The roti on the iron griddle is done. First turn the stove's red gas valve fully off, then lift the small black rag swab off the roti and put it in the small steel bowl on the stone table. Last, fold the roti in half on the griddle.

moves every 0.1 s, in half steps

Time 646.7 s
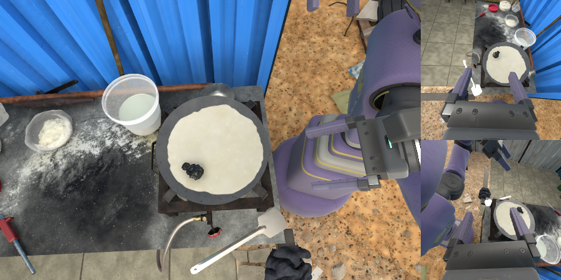C568 R545579335498546411406469486068e586574413 L530589276416555503503500600068e585603239

R504498501 L504498501
R504494501e481512507 L504492501e492494500
R506480500e458524514 L504478499e486484498
R506464502499500502500e446524511 L504464501e486468498
R503456503e447518503 L503456503e490460499
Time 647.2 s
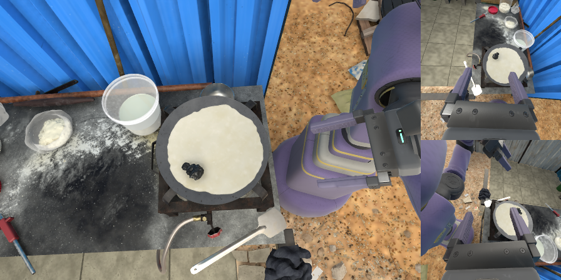C568 R546573335498546411406469486068e579578415 L531583276416555503503500600068e583599239

R501460502e450516493 L504460501e490462499
R499474502e455522490 L501474502e486476498
Re466526489 L499492502
hold
hold
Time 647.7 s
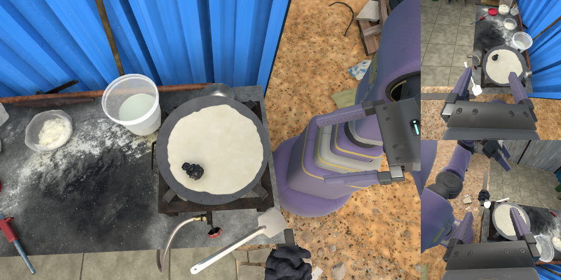C568 R546569335498546411406469486068e570583413 L531579276416555503503500600068e581593238

L499498502
hold
L496504499501500502492
L485512500503504505500e465534498
R499500502 L476518503500508508500
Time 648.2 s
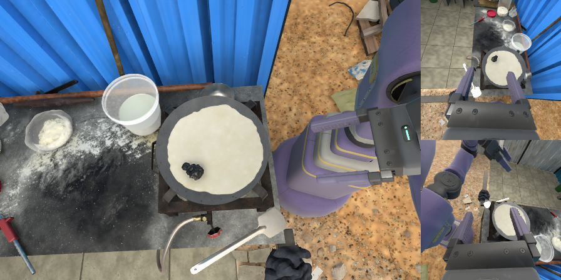C568 R546569335498546411406469486068e570583413 L529580276415553504504499600060e577597238

L465526504500510513500e530532492
L448544499503514518500e583534490
L437558495506518521500
L435564493507520525500
L436568491508522528500
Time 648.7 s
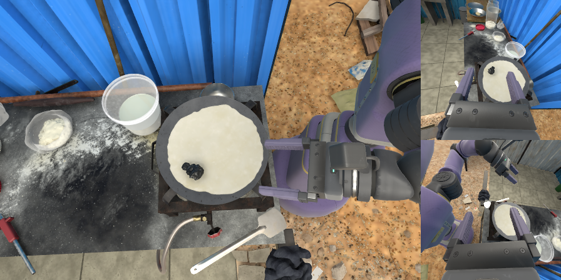C568 R546569335498546411406469486068e570583413 L513595275409535521521497598060e593606237

L438568489508522528500
L447562490506518523500
L465546491504512516500
L479530494501508511500
L485522493501506509500
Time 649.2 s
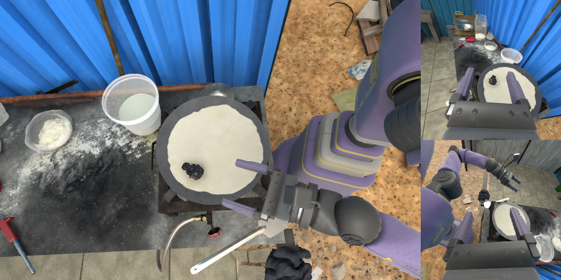C568 R546569335498546411406469486068e570583413 L502608272408518535535498594060e597610238

L485522495502506507500
L485522495502504507500e492480500
L485522495502504507500e490440499
L482526490499506504500e476410503
L480536490496510499500
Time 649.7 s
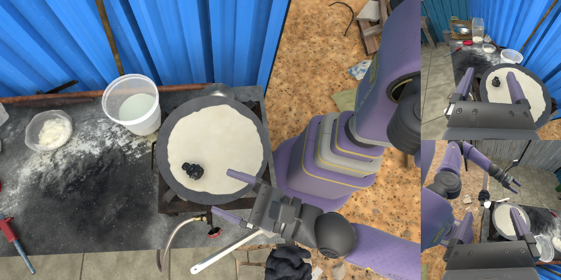C568 R546569335498546411406469486068e570583413 L497615270409513540540499592060e594598238

L480544490495510494500
L481550488494512492500
L481562480490514486500
L484578472486518479500
L494584465485518474500
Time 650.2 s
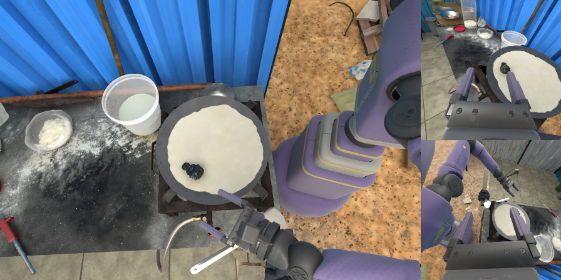C568 R546569335498546411406469486068e570583413 L492632264419528551553501585060e580590239

L505584462483518474500
L514584460483518474500
L516584461485518474500
L512584468484520476500
L508588475482520476500
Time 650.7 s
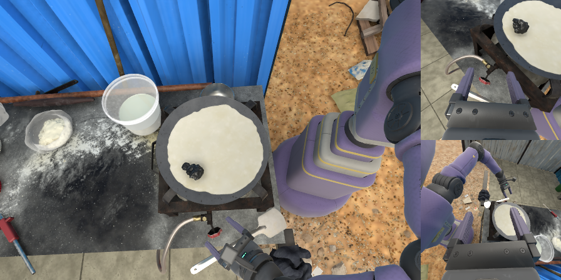C568 R546569335498546411406469486068e570583413 L496656254439553559568498573060e569597240

L502590486486516479500
L494590494490510486500
L486580504492504493500
L481568515
L481550519498500499500
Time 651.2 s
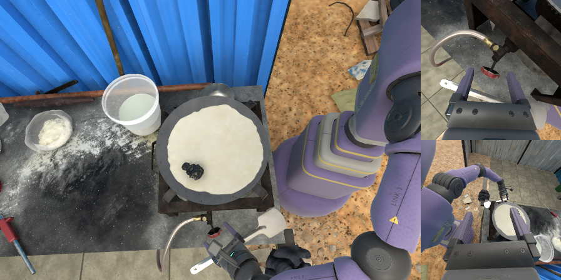C568 R546569335498546411406469486068e570583413 L493678254448562559573496569060e564620243

L484534518
L490516512
hold
hold
hold
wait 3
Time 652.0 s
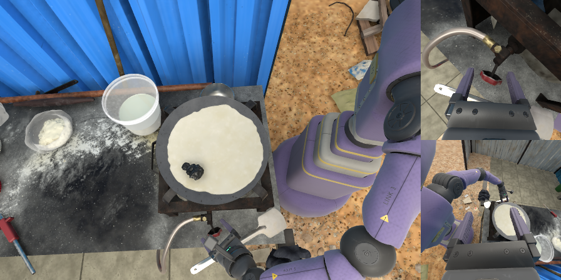C568 R546569335498546411406469486068e570583413 L491681256448562558573496569060e562625246

L501498502
hold
L499498502
hold
L499498502500500500460
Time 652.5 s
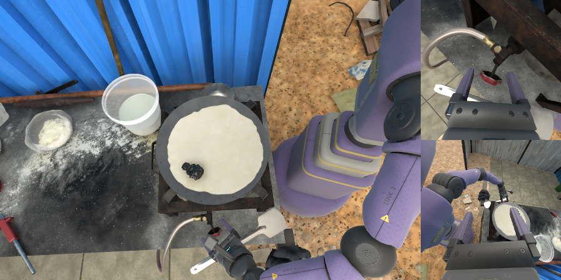C568 R546569335498546411406469486068e570583413 L491681256448562558573496569060e562625246

L501498502500500500460
L501500502500500500460
L501500502500500500460
L501500502499500502500
L499500502495496509500
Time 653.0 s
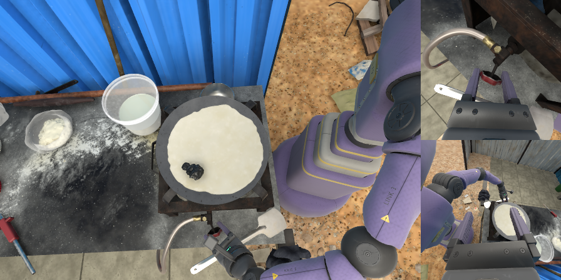C568 R546569335498546411406469486068e570583413 L491681256447562558572497569039e562625246

L499500502492490520500
L498498501488486526500
L498498501487486527500
L498498501487484529500
L498498501485484529500e537524495
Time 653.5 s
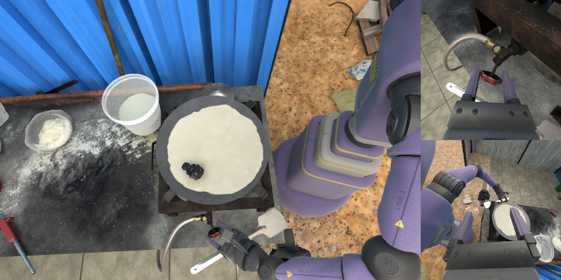C568 R546569335498546411406469486068e570583413 L491681255426552544560521577039e569622242

L498498501485484529500
L498498501487484529500
L498498501487484529500
L498498501487484529500
L496496501487484529500
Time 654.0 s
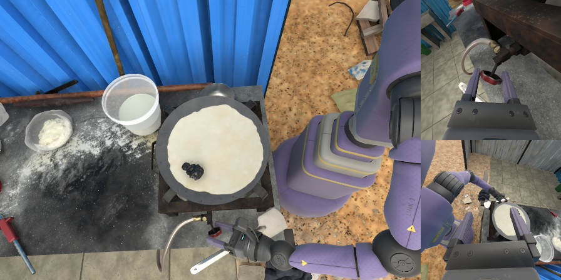C568 R546569335498546411406469486068e570583414 L491680255410535527541545580039e581635245

L496496501487484529500
L496496501489484528500
L496496501490486524500
L496498501495490515500
hold
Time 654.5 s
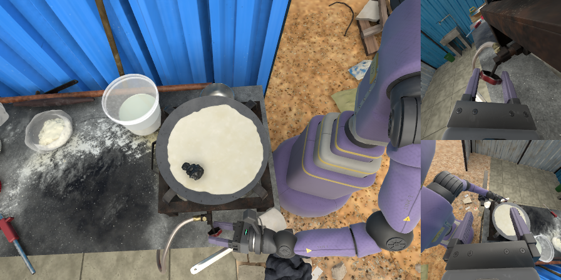C568 R546569335498546411406469486068e570583413 L490680255403519515524557578039e587649255

hold
L498498501501496502514
hold
hold
hold
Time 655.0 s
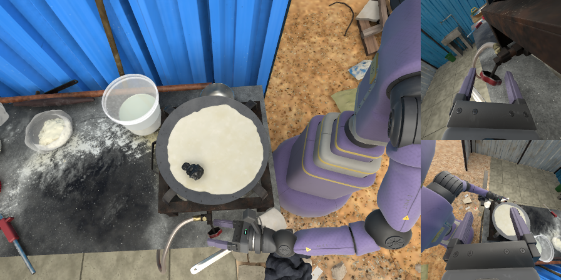C568 R546569335498546411406469486068e570583413 L490680255403518514522557579053e587650256

L498498501500500500500
L499500502503506490500
L501502502508510481500e487466467
L501502504512514474500
L501502504513516473500
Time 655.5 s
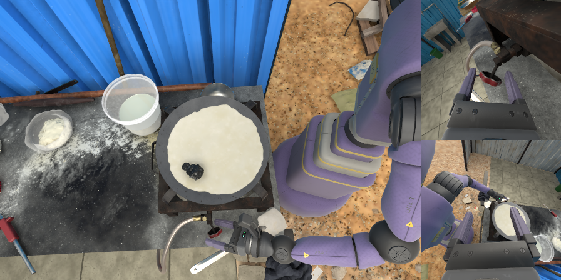C568 R546569335498546411406469486068e570583413 L490680255408531524537547580053e584643250

L501502502513514473500
L501502502513514473500
L503502505511516470500
L501500504511516470500
L501500504513514473500
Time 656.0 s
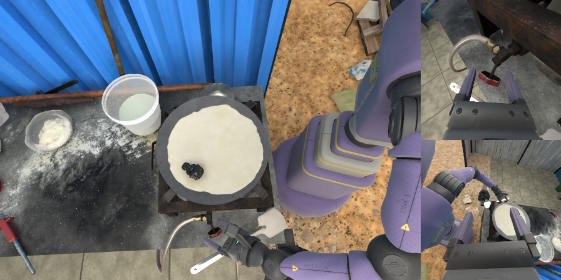C568 R546569335498546411406469486068e570583413 L490681256422549540557527578053e573627242

L501500502513514473500
L504500501511516472500
L503500503511516472500
L503500503510514474500
L503500503509512478500
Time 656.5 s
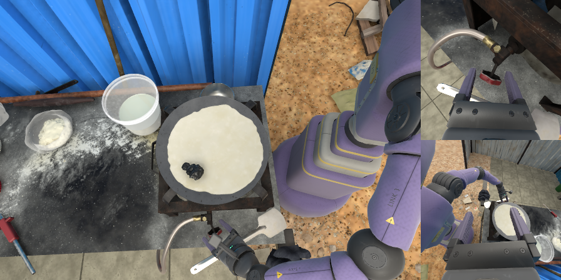C568 R546569335498546411406469486068e570583413 L491681256445562556571500570053e564625245

L501500504506506487500
hold
hold
hold
L499498502500502500460
L499498502500502500460
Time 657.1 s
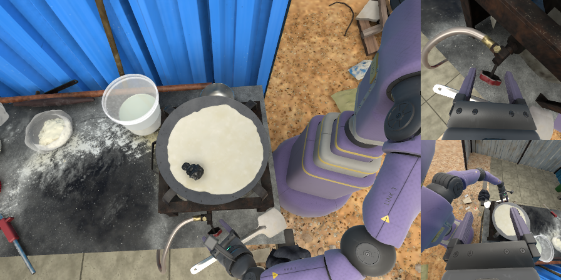C568 R546569335498546411406469486068e570583413 L491682256448562559573496568053e562626246

L501500502500500500460
L501500502500500500460
hold
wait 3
L501498502496496505500
L499498502493492515500
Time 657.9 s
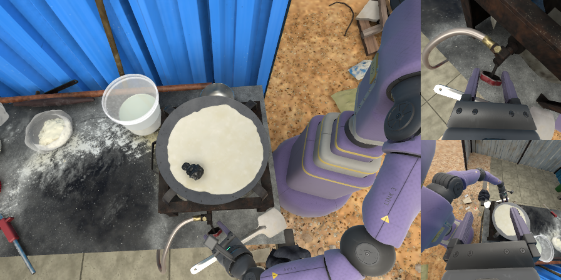C568 R546569335498546411406469486068e570583414 L491682256447562558572498569040e562626246

L499498502491488522500
L499498502487484527500
L499498502487484529500
L499498502487484527500
L499498502487484527500
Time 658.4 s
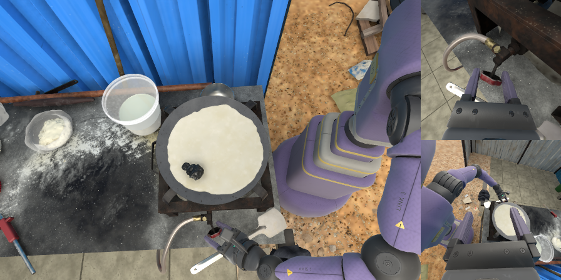C568 R546569335498546411406469486068e570583414 L491681255426552544561522576040e571625242

L499498502487484527500
L499496502487484529500
L498496501487482529500
L498496501487482529500
L498496499489484530500
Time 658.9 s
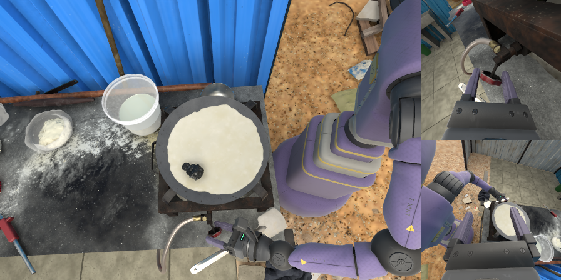C568 R546569335498546411406469486068e570583414 L490681255411537528543543579040e582638246

L498496499489484528500
L498496501490484526500
L499496502490486520500
L499496502494490513500
hold
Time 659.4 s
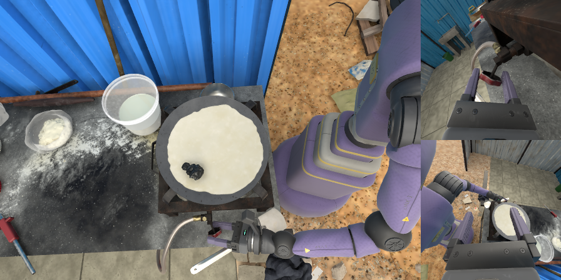C568 R546569335498546411406469486068e570583414 L490680255403520516524556579040e586649255

hold
L501496502497496503528
hold
hold
L502498501499498504500
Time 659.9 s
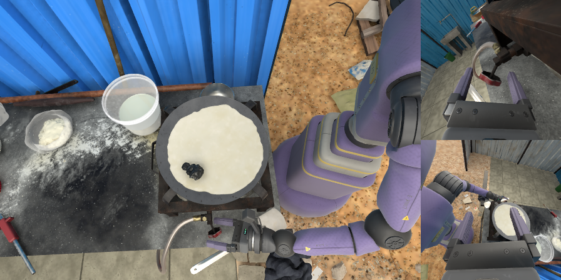C568 R546569335498546411406469486068e570583414 L490680255403519515523557579064e587650256

hold
hold
hold
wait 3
L504498501
L522490496e525500499
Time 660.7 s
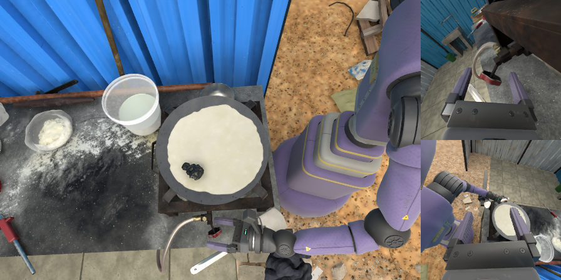C568 R546569335498546411406469486068e570583414 L490680255403518514522557579068e587650257

L545478491
L557454484510494501500
L555430479520490504500
L536412480524488505500
L512400483524486505500
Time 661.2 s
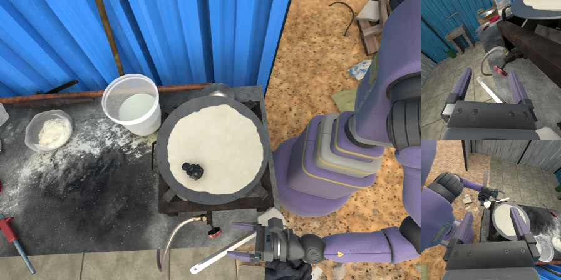C568 R546569335498546411406469486068e570583413 L503666250402515510516548586068e603643252

L485398500525486506500
L466404517526486504500
L450424535525486501500
L441448549522486496500
L444466552519484485500e424484483
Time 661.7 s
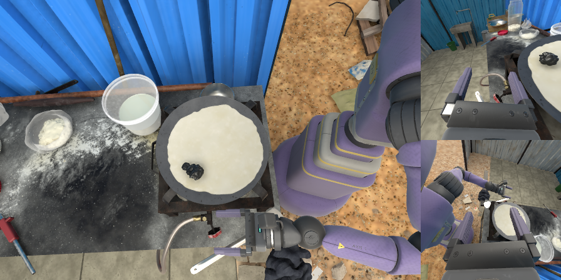C568 R546569335498546411406469486068e570583413 L493644255401513500504527596068e594634244

L454480553518482476500e417470483
L465484554517482472500e413454484
L473484554515484471500
L487482557513486473500
L502480555513486473500
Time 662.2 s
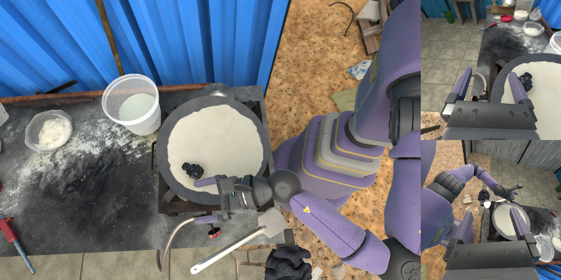C568 R546569335498546411406469486068e570583413 L484639270408538489493512599068e571620241

L511484554513484473500e424340516
L513492552512482474500
L507502559514484475500
L500510563515486473500
L493514556511488476500
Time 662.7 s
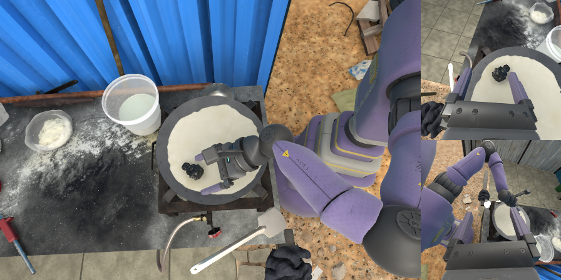C568 R546569335498546411406469486068e570583413 L486638285423561481479503598068e552586252

L490516545510490482500
L493512531507494490500
L497506516
hold
L499498502
hold
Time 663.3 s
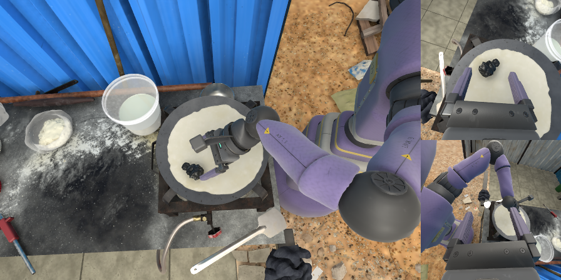C568 R546569335498546411406469486068e570583413 L485641291430569481474500597068e546583260

L498506501
L492522500
L486534498
L482538497
L483534495
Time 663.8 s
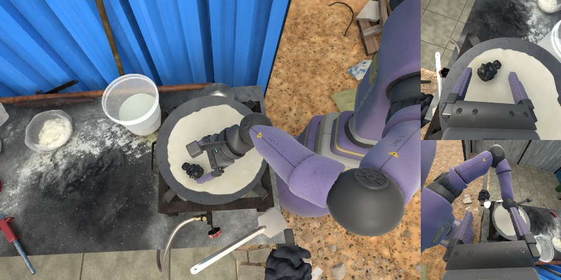C568 R546569335498546411406469486068e570583413 L483646291430569481474500597068e543585262

L486528498
L492518500
hold
L499500502
hold
hold
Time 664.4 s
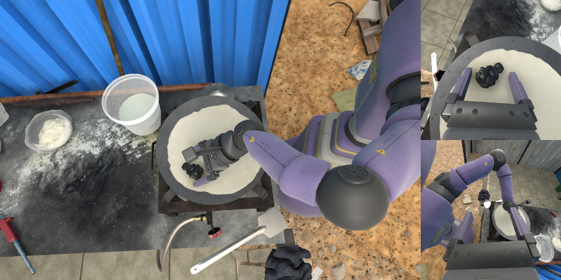C568 R546569335498546411406469486068e570583413 L480652290430569481474500597068e541587263

L499500502498500499460
L499500502498500499460
L502498501500500500460
hold
L499500502
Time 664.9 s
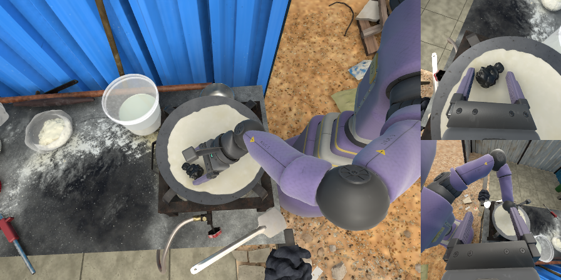C568 R546569335498546411406469486068e570583413 L480652290430569481474500597051e541587263

L499500502500500500460
L499498502500500500460
L501498502500500500490
L501500502500500500490
L499500502500500500495
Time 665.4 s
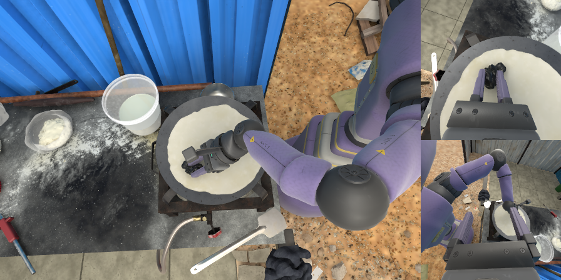C568 R546569335498546411406469486068e570583413 L480652290430569481474500597020e541587263

L499500502500500500490
L499500502500500500494
hold
L500500500498500499495
L502488501
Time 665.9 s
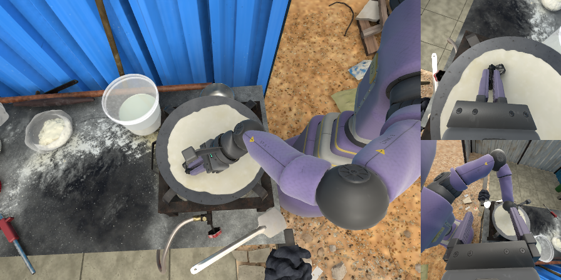C568 R546569335498546411406469486068e570583413 L480652290430569481474501597007e541587263

L502470501
L504452501500504500500e524484478
L509436499501508502500
L516428495501516504500
L524426491498524506500
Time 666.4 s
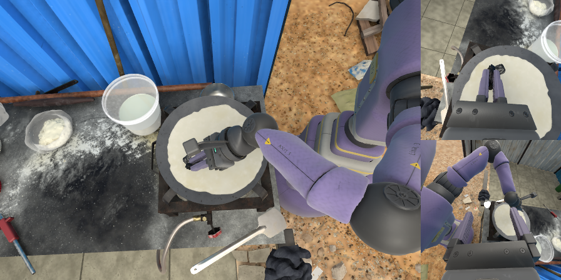C568 R546569335498546411406469486068e570583413 L483636289427567488483500599007e549583256

L531430489498528506500
L536436486498526506500
L536446484500524506500e557578444
L534458485500520506500e536618459
L525474493499516504500e512606481
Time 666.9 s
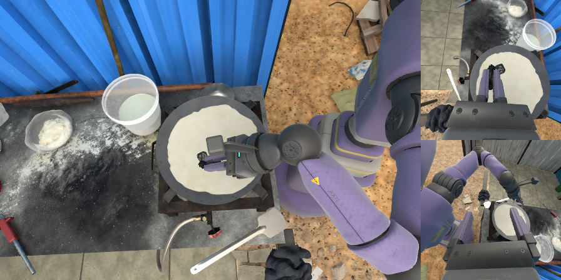C568 R546569335498546411406468486068e570583413 L492621285422563505506499600007e564600242

Re500500500 L511490499e501556498
Le498516501
hold
L501500502
hold
L499502502
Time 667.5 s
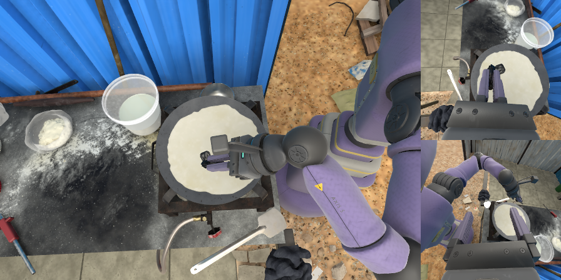C568 R546569335498546411406469486068e570583413 L493621284422563506508500600007e564607241

L499506502
L499508504500498500500
L499508504501496498500
L499508502499496498500
Re500500500 L499506502e495512503
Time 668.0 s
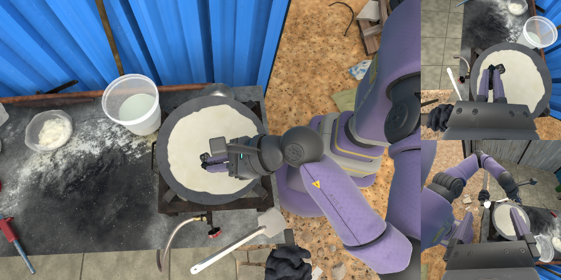C568 R546569335498546411406469486068e570583413 L493623284423564504505501600007e564604241

L498508506500498500500e485538508
L496514513501498498500e480544511
L495526522499496496500e471546518
L493540542499494496500e456558533
L491546569500498494500e444558548
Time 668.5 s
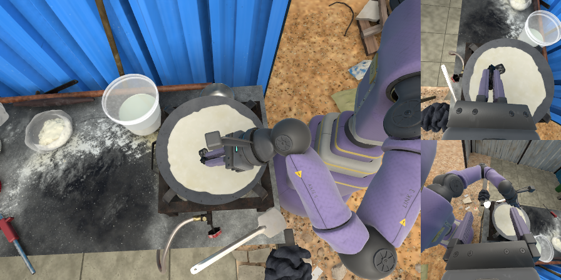C568 R546569335498546411406468486068e570583413 L491631291425566501502500600007e557617246

L493538590500502494500e436542558
L497528604500506494500e434522564
L503518614500512494500e435502568
L509508622500516492500e438486571
L516502626500516492500e440470578
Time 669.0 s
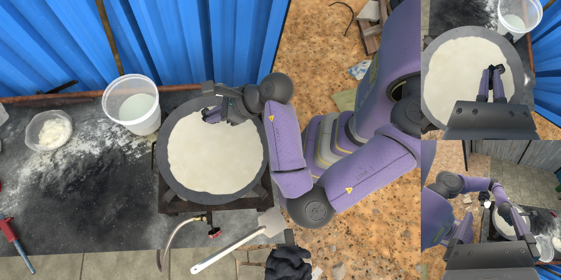C568 R546569335498546411406469485068e570583413 L492636321430571508511500599007e539622265

L522496620500516492500e448452574
L525492608500516492500e459438567
L526490594500514492500e470434562
L523490576500510494500e482432553
L516490557500504494500e491432543
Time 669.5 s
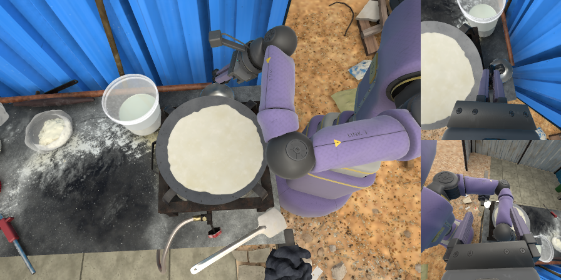C568 R546569335498546411406469485068e570583413 L498634347435574514522501597007e528606284

L509488538500500492500e498436533
Re500500500 L502486521500498492500e502448520
L496486511e506458508
L494488505501496496500e506466506
L496490501e505478506
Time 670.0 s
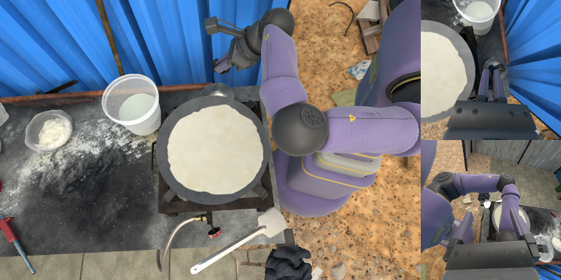C568 R546569335498546411406468486068e570583413 L497631351438578513519500598007e529592290

L499494502e503486503
Le501494502
hold
hold
L500522513499496498500
L501550525499490496500
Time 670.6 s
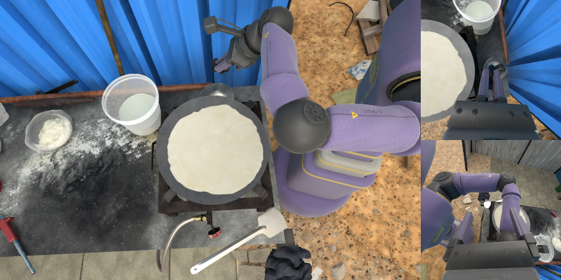C568 R546569335498546411406469486068e570583413 L497632352439578512518500598007e529591291

L501570530499488496500
L501582530500488494500
L500588527500486494500
L499590523500486494500
L499592516500486494500
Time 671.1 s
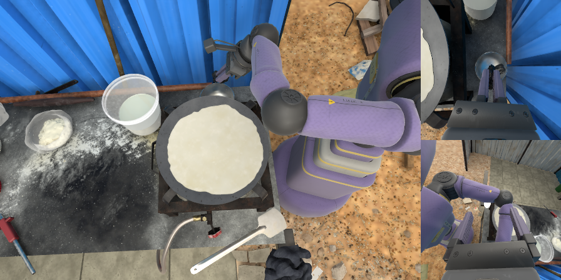C568 R546569335498546411406469485068e570583413 L497655359442582503505500600007e527603303

L498594514500486492500
L497594510500486492500
L498590508500488494500
L498578506499490496500
L499568502501490496500
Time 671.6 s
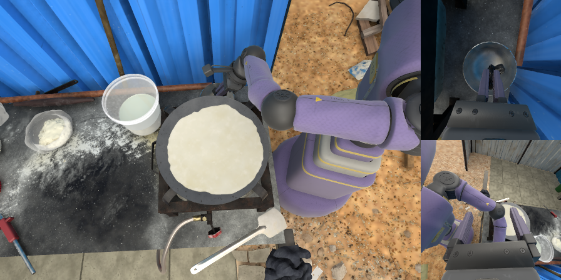C568 R546569335498546411406469485068e570583413 L496680361448585496493500600007e531619313

L498554501501492496500
L498538501499494496500
L500520500
hold
hold
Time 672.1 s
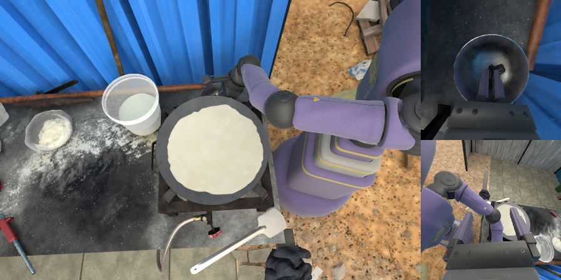C568 R546569335498546411406468485068e570583413 L496689361450587494488500599007e533624316

hold
L499498502500500500540
L499498502500500500540
L502500501500500500535
L502500501
hold
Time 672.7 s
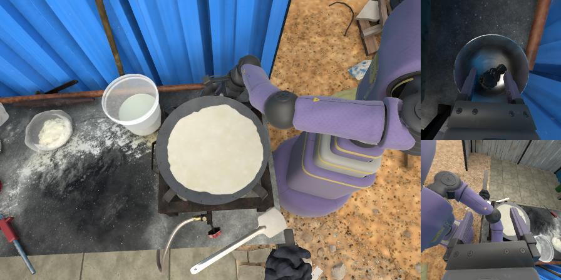C568 R546569335498546411406468485068e570583413 L496689361450587494488500599049e533624315

hold
hold
hold
L501488502
L506466502e490474493
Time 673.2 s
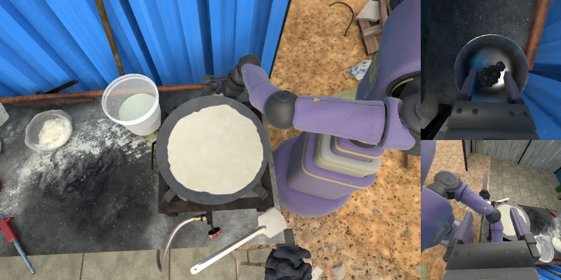C568 R546569335498546411406468485068e570583413 L496688361450587494488500599049e533624315

L510442503501500502500e484458485
L511422504503502503500
L511408504505504506500
L511402504506504508500
L511402505507506511500
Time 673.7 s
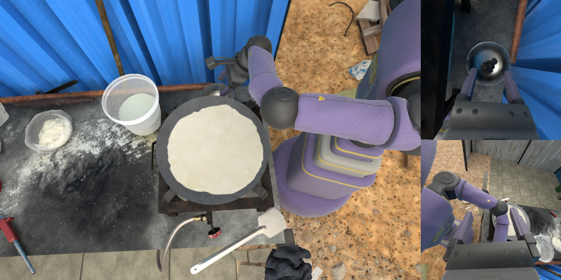C568 R546569335498546411406468486068e570583413 L499666362447585499491496599049e528611309

L511402505507506511500
L510400501507506511500
L511400493509506511500
L504414472509506511500
L494438446507506511500e502466425
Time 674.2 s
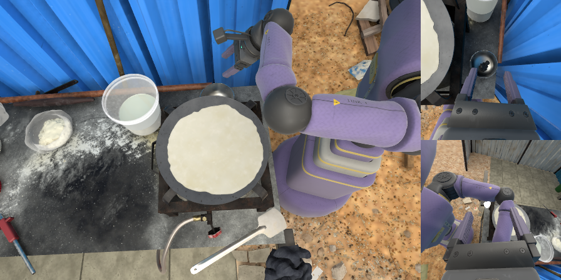C568 R546569335498546411406468486068e570583413 L501640359438578509498487599049e528598300

L486460424507506511500e509480402
L481476413509506511500e518492388
L481492413509506511500e525510391
L483506419507506511500
L487518433504504507500
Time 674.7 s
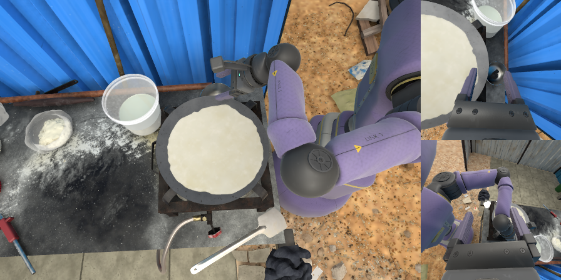C568 R546569335498546411406468486068e570583413 L497635337432570520506478597049e533597272

L491528453503504505500
L496526474503502503500
L499512491
L500502500
hold
hold
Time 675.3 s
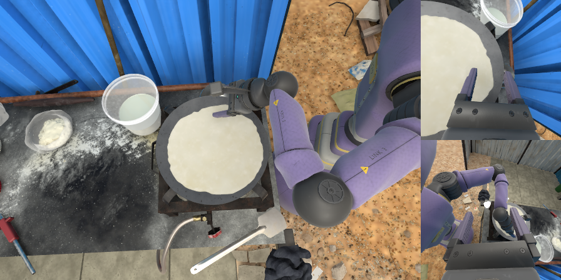C568 R546569335498546411406468486068e570583413 L495640330430568523509476597049e537601264

L500514508500500500485
L500530513
L500536513
L501536509
L503530505
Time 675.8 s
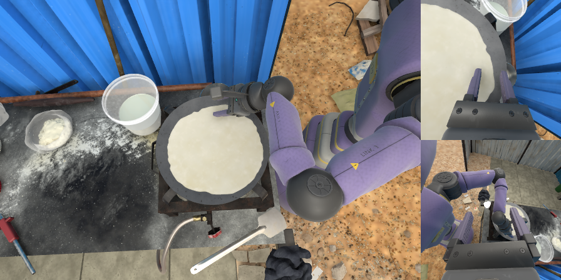C568 R546569335498546411406468486068e570583413 L495647332430568523508476597034e535605267

L501520502
L499510502
hold
hold
L499504502500500500497
L499502502
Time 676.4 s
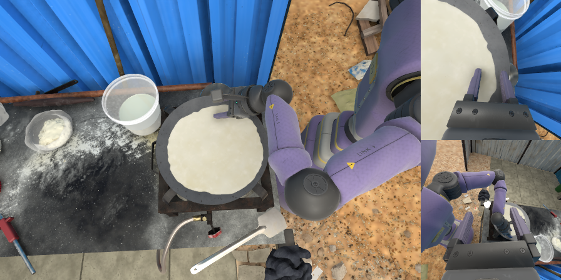C568 R546569335498546411406468486068e570583413 L495650332430567523509477597031e535606267

L501502502498500499497
hold
L501502502501500498497
hold
L501502502501500498497
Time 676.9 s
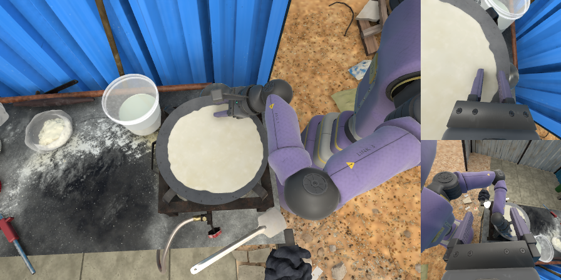C568 R546569335498546411406468486068e570583413 L495650332430568522508477597026e535606267

hold
L499502502500502500497
hold
L501502502500500500497
hold
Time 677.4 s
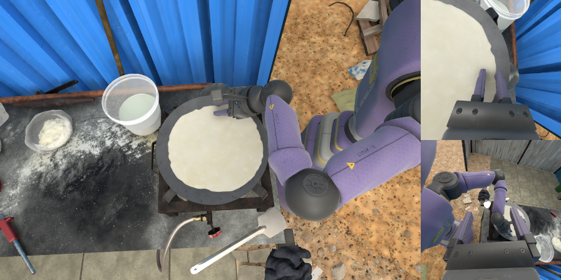C568 R546569335498546411406468486068e570583413 L495650332430567522509477597018e535606267

L501502504501500498497
hold
L501502502500500500497
hold
L501502502501500498497
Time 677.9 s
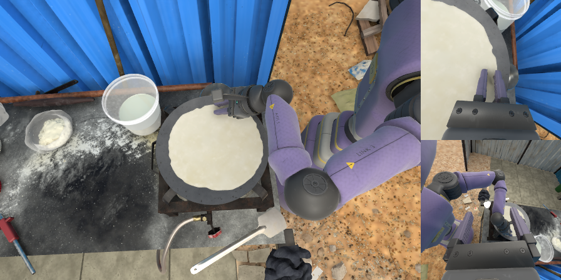C568 R546569335498546411406468486068e570583413 L495650332429567522508477597013e535606267

hold
L499502502500502500497
hold
L501502502498500499497
hold
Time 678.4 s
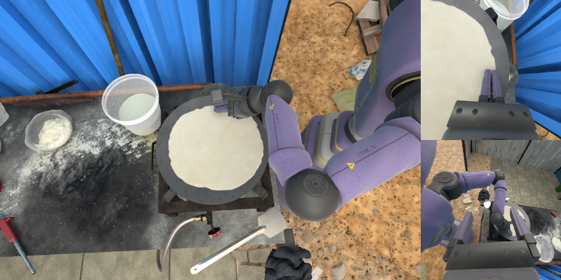C568 R546569335498546411406468486068e570583413 L495650332430567523509477597001e535606267

hold
L501484498501500498500
L500464492
L500444481496498499507
L497434470494496500500
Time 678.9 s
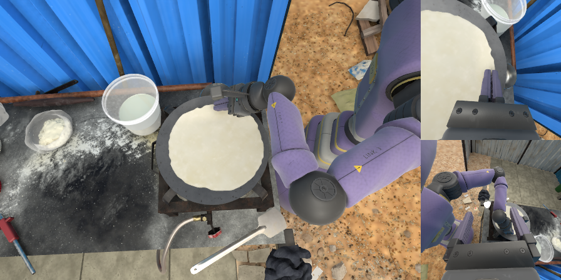C568 R546569335498546411406468486068e570583413 L495642329430568522508478597002e536603265

L495436455491492501500
L495448440489492501500
L495464427487492500500
L494482419487490500500e544494453
L493498414487490500500
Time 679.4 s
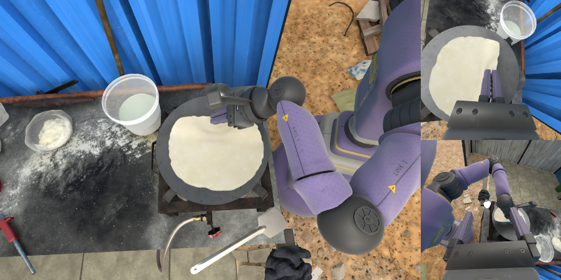C568 R546569335498546411406468486068e570583413 L494630311428569510501487599002e545598254

L493510414487490500500
L493526420487490500500
L495542427487492500500
L495552434489492501500
L497556443489492501500
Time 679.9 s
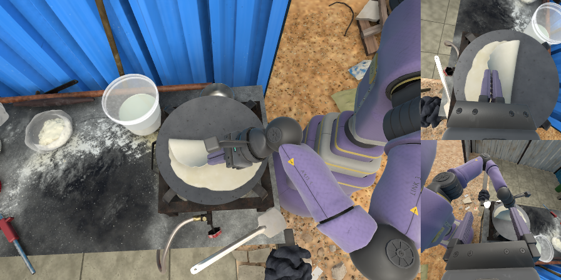C568 R546569335498546411406468486068e570583413 L492639290428569497493497600002e557604245

L497552455489492501500
L499546464491494501500
L498538472494496500500
L500528481496496501500
L500514492
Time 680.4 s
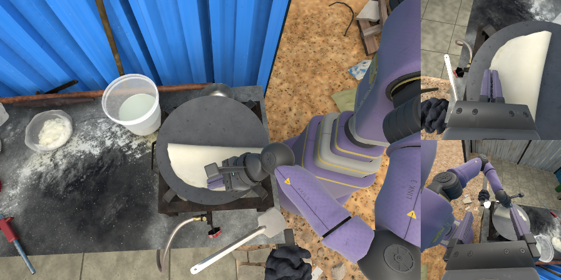C568 R546569335498546411406468486068e570583413 L491650280428568489489504599002e560607243

hold
hold
L499498502498500499500
L499498502498500499540
L501498502500500500540
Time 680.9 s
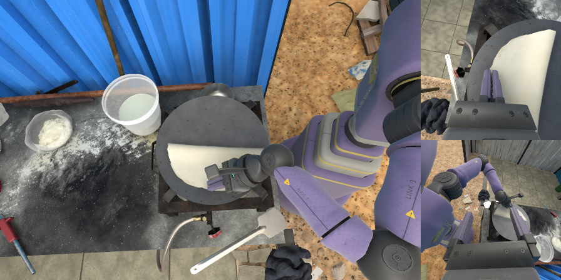C568 R546569335498546411406468486068e570583413 L491652280428568488488505599002e559607244

L501500502500500500540
L499500502500500500540
L499498502500500500539
hold
hold
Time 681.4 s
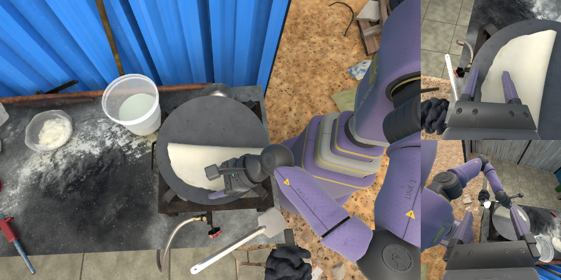C568 R546569335498546411406468486068e570583413 L491652280428568488488505599042e559607244

hold
L502500501
hold
hold
hold
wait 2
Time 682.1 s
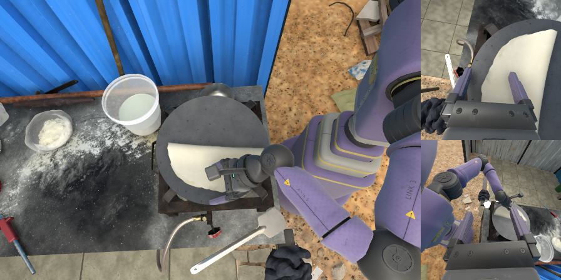C568 R546569335498546411406468486068e570583413 L491652279428568488488505599068e560607244

L500494500
L500486492
L502474486
L505454489500498500500
L509438490502496501500
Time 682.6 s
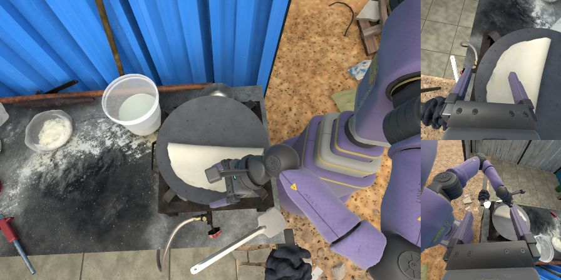C568 R546569335498546411406468486068e570583413 L492644277428568487487505599068e562607242

L518432482505496504500
L522438475505496504500
L523450474504494501500
L519464479504496501500
L509482490
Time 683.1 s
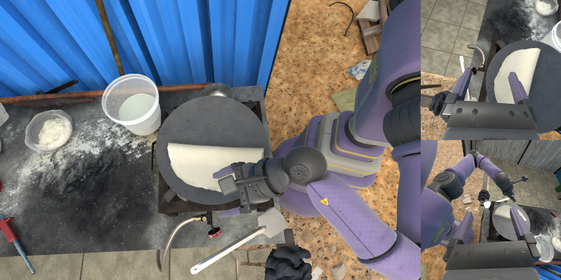C568 R546569335498546411406468486068e570583413 L497631271427567488483500599068e571607239

hold
hold
hold
hold
hold
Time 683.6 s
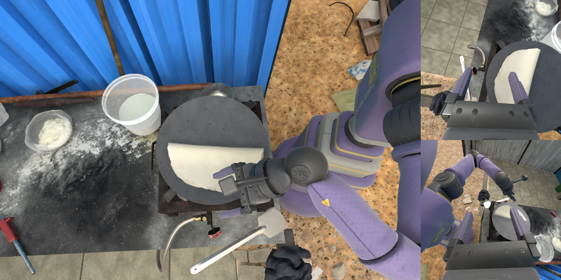C568 R546569335498546411406468486068e570583413 L497630270427567488483500599068e572607239

hold
hold
hold
hold
hold
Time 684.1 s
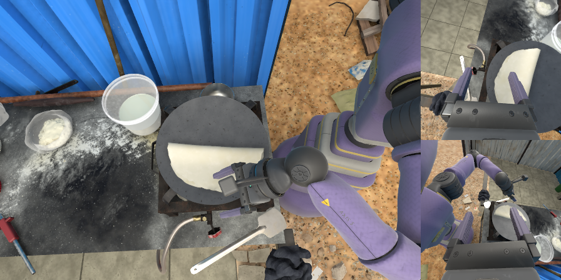C568 R546569335498546411406468486068e570583413 L497630271427567488483500599068e572607239

done
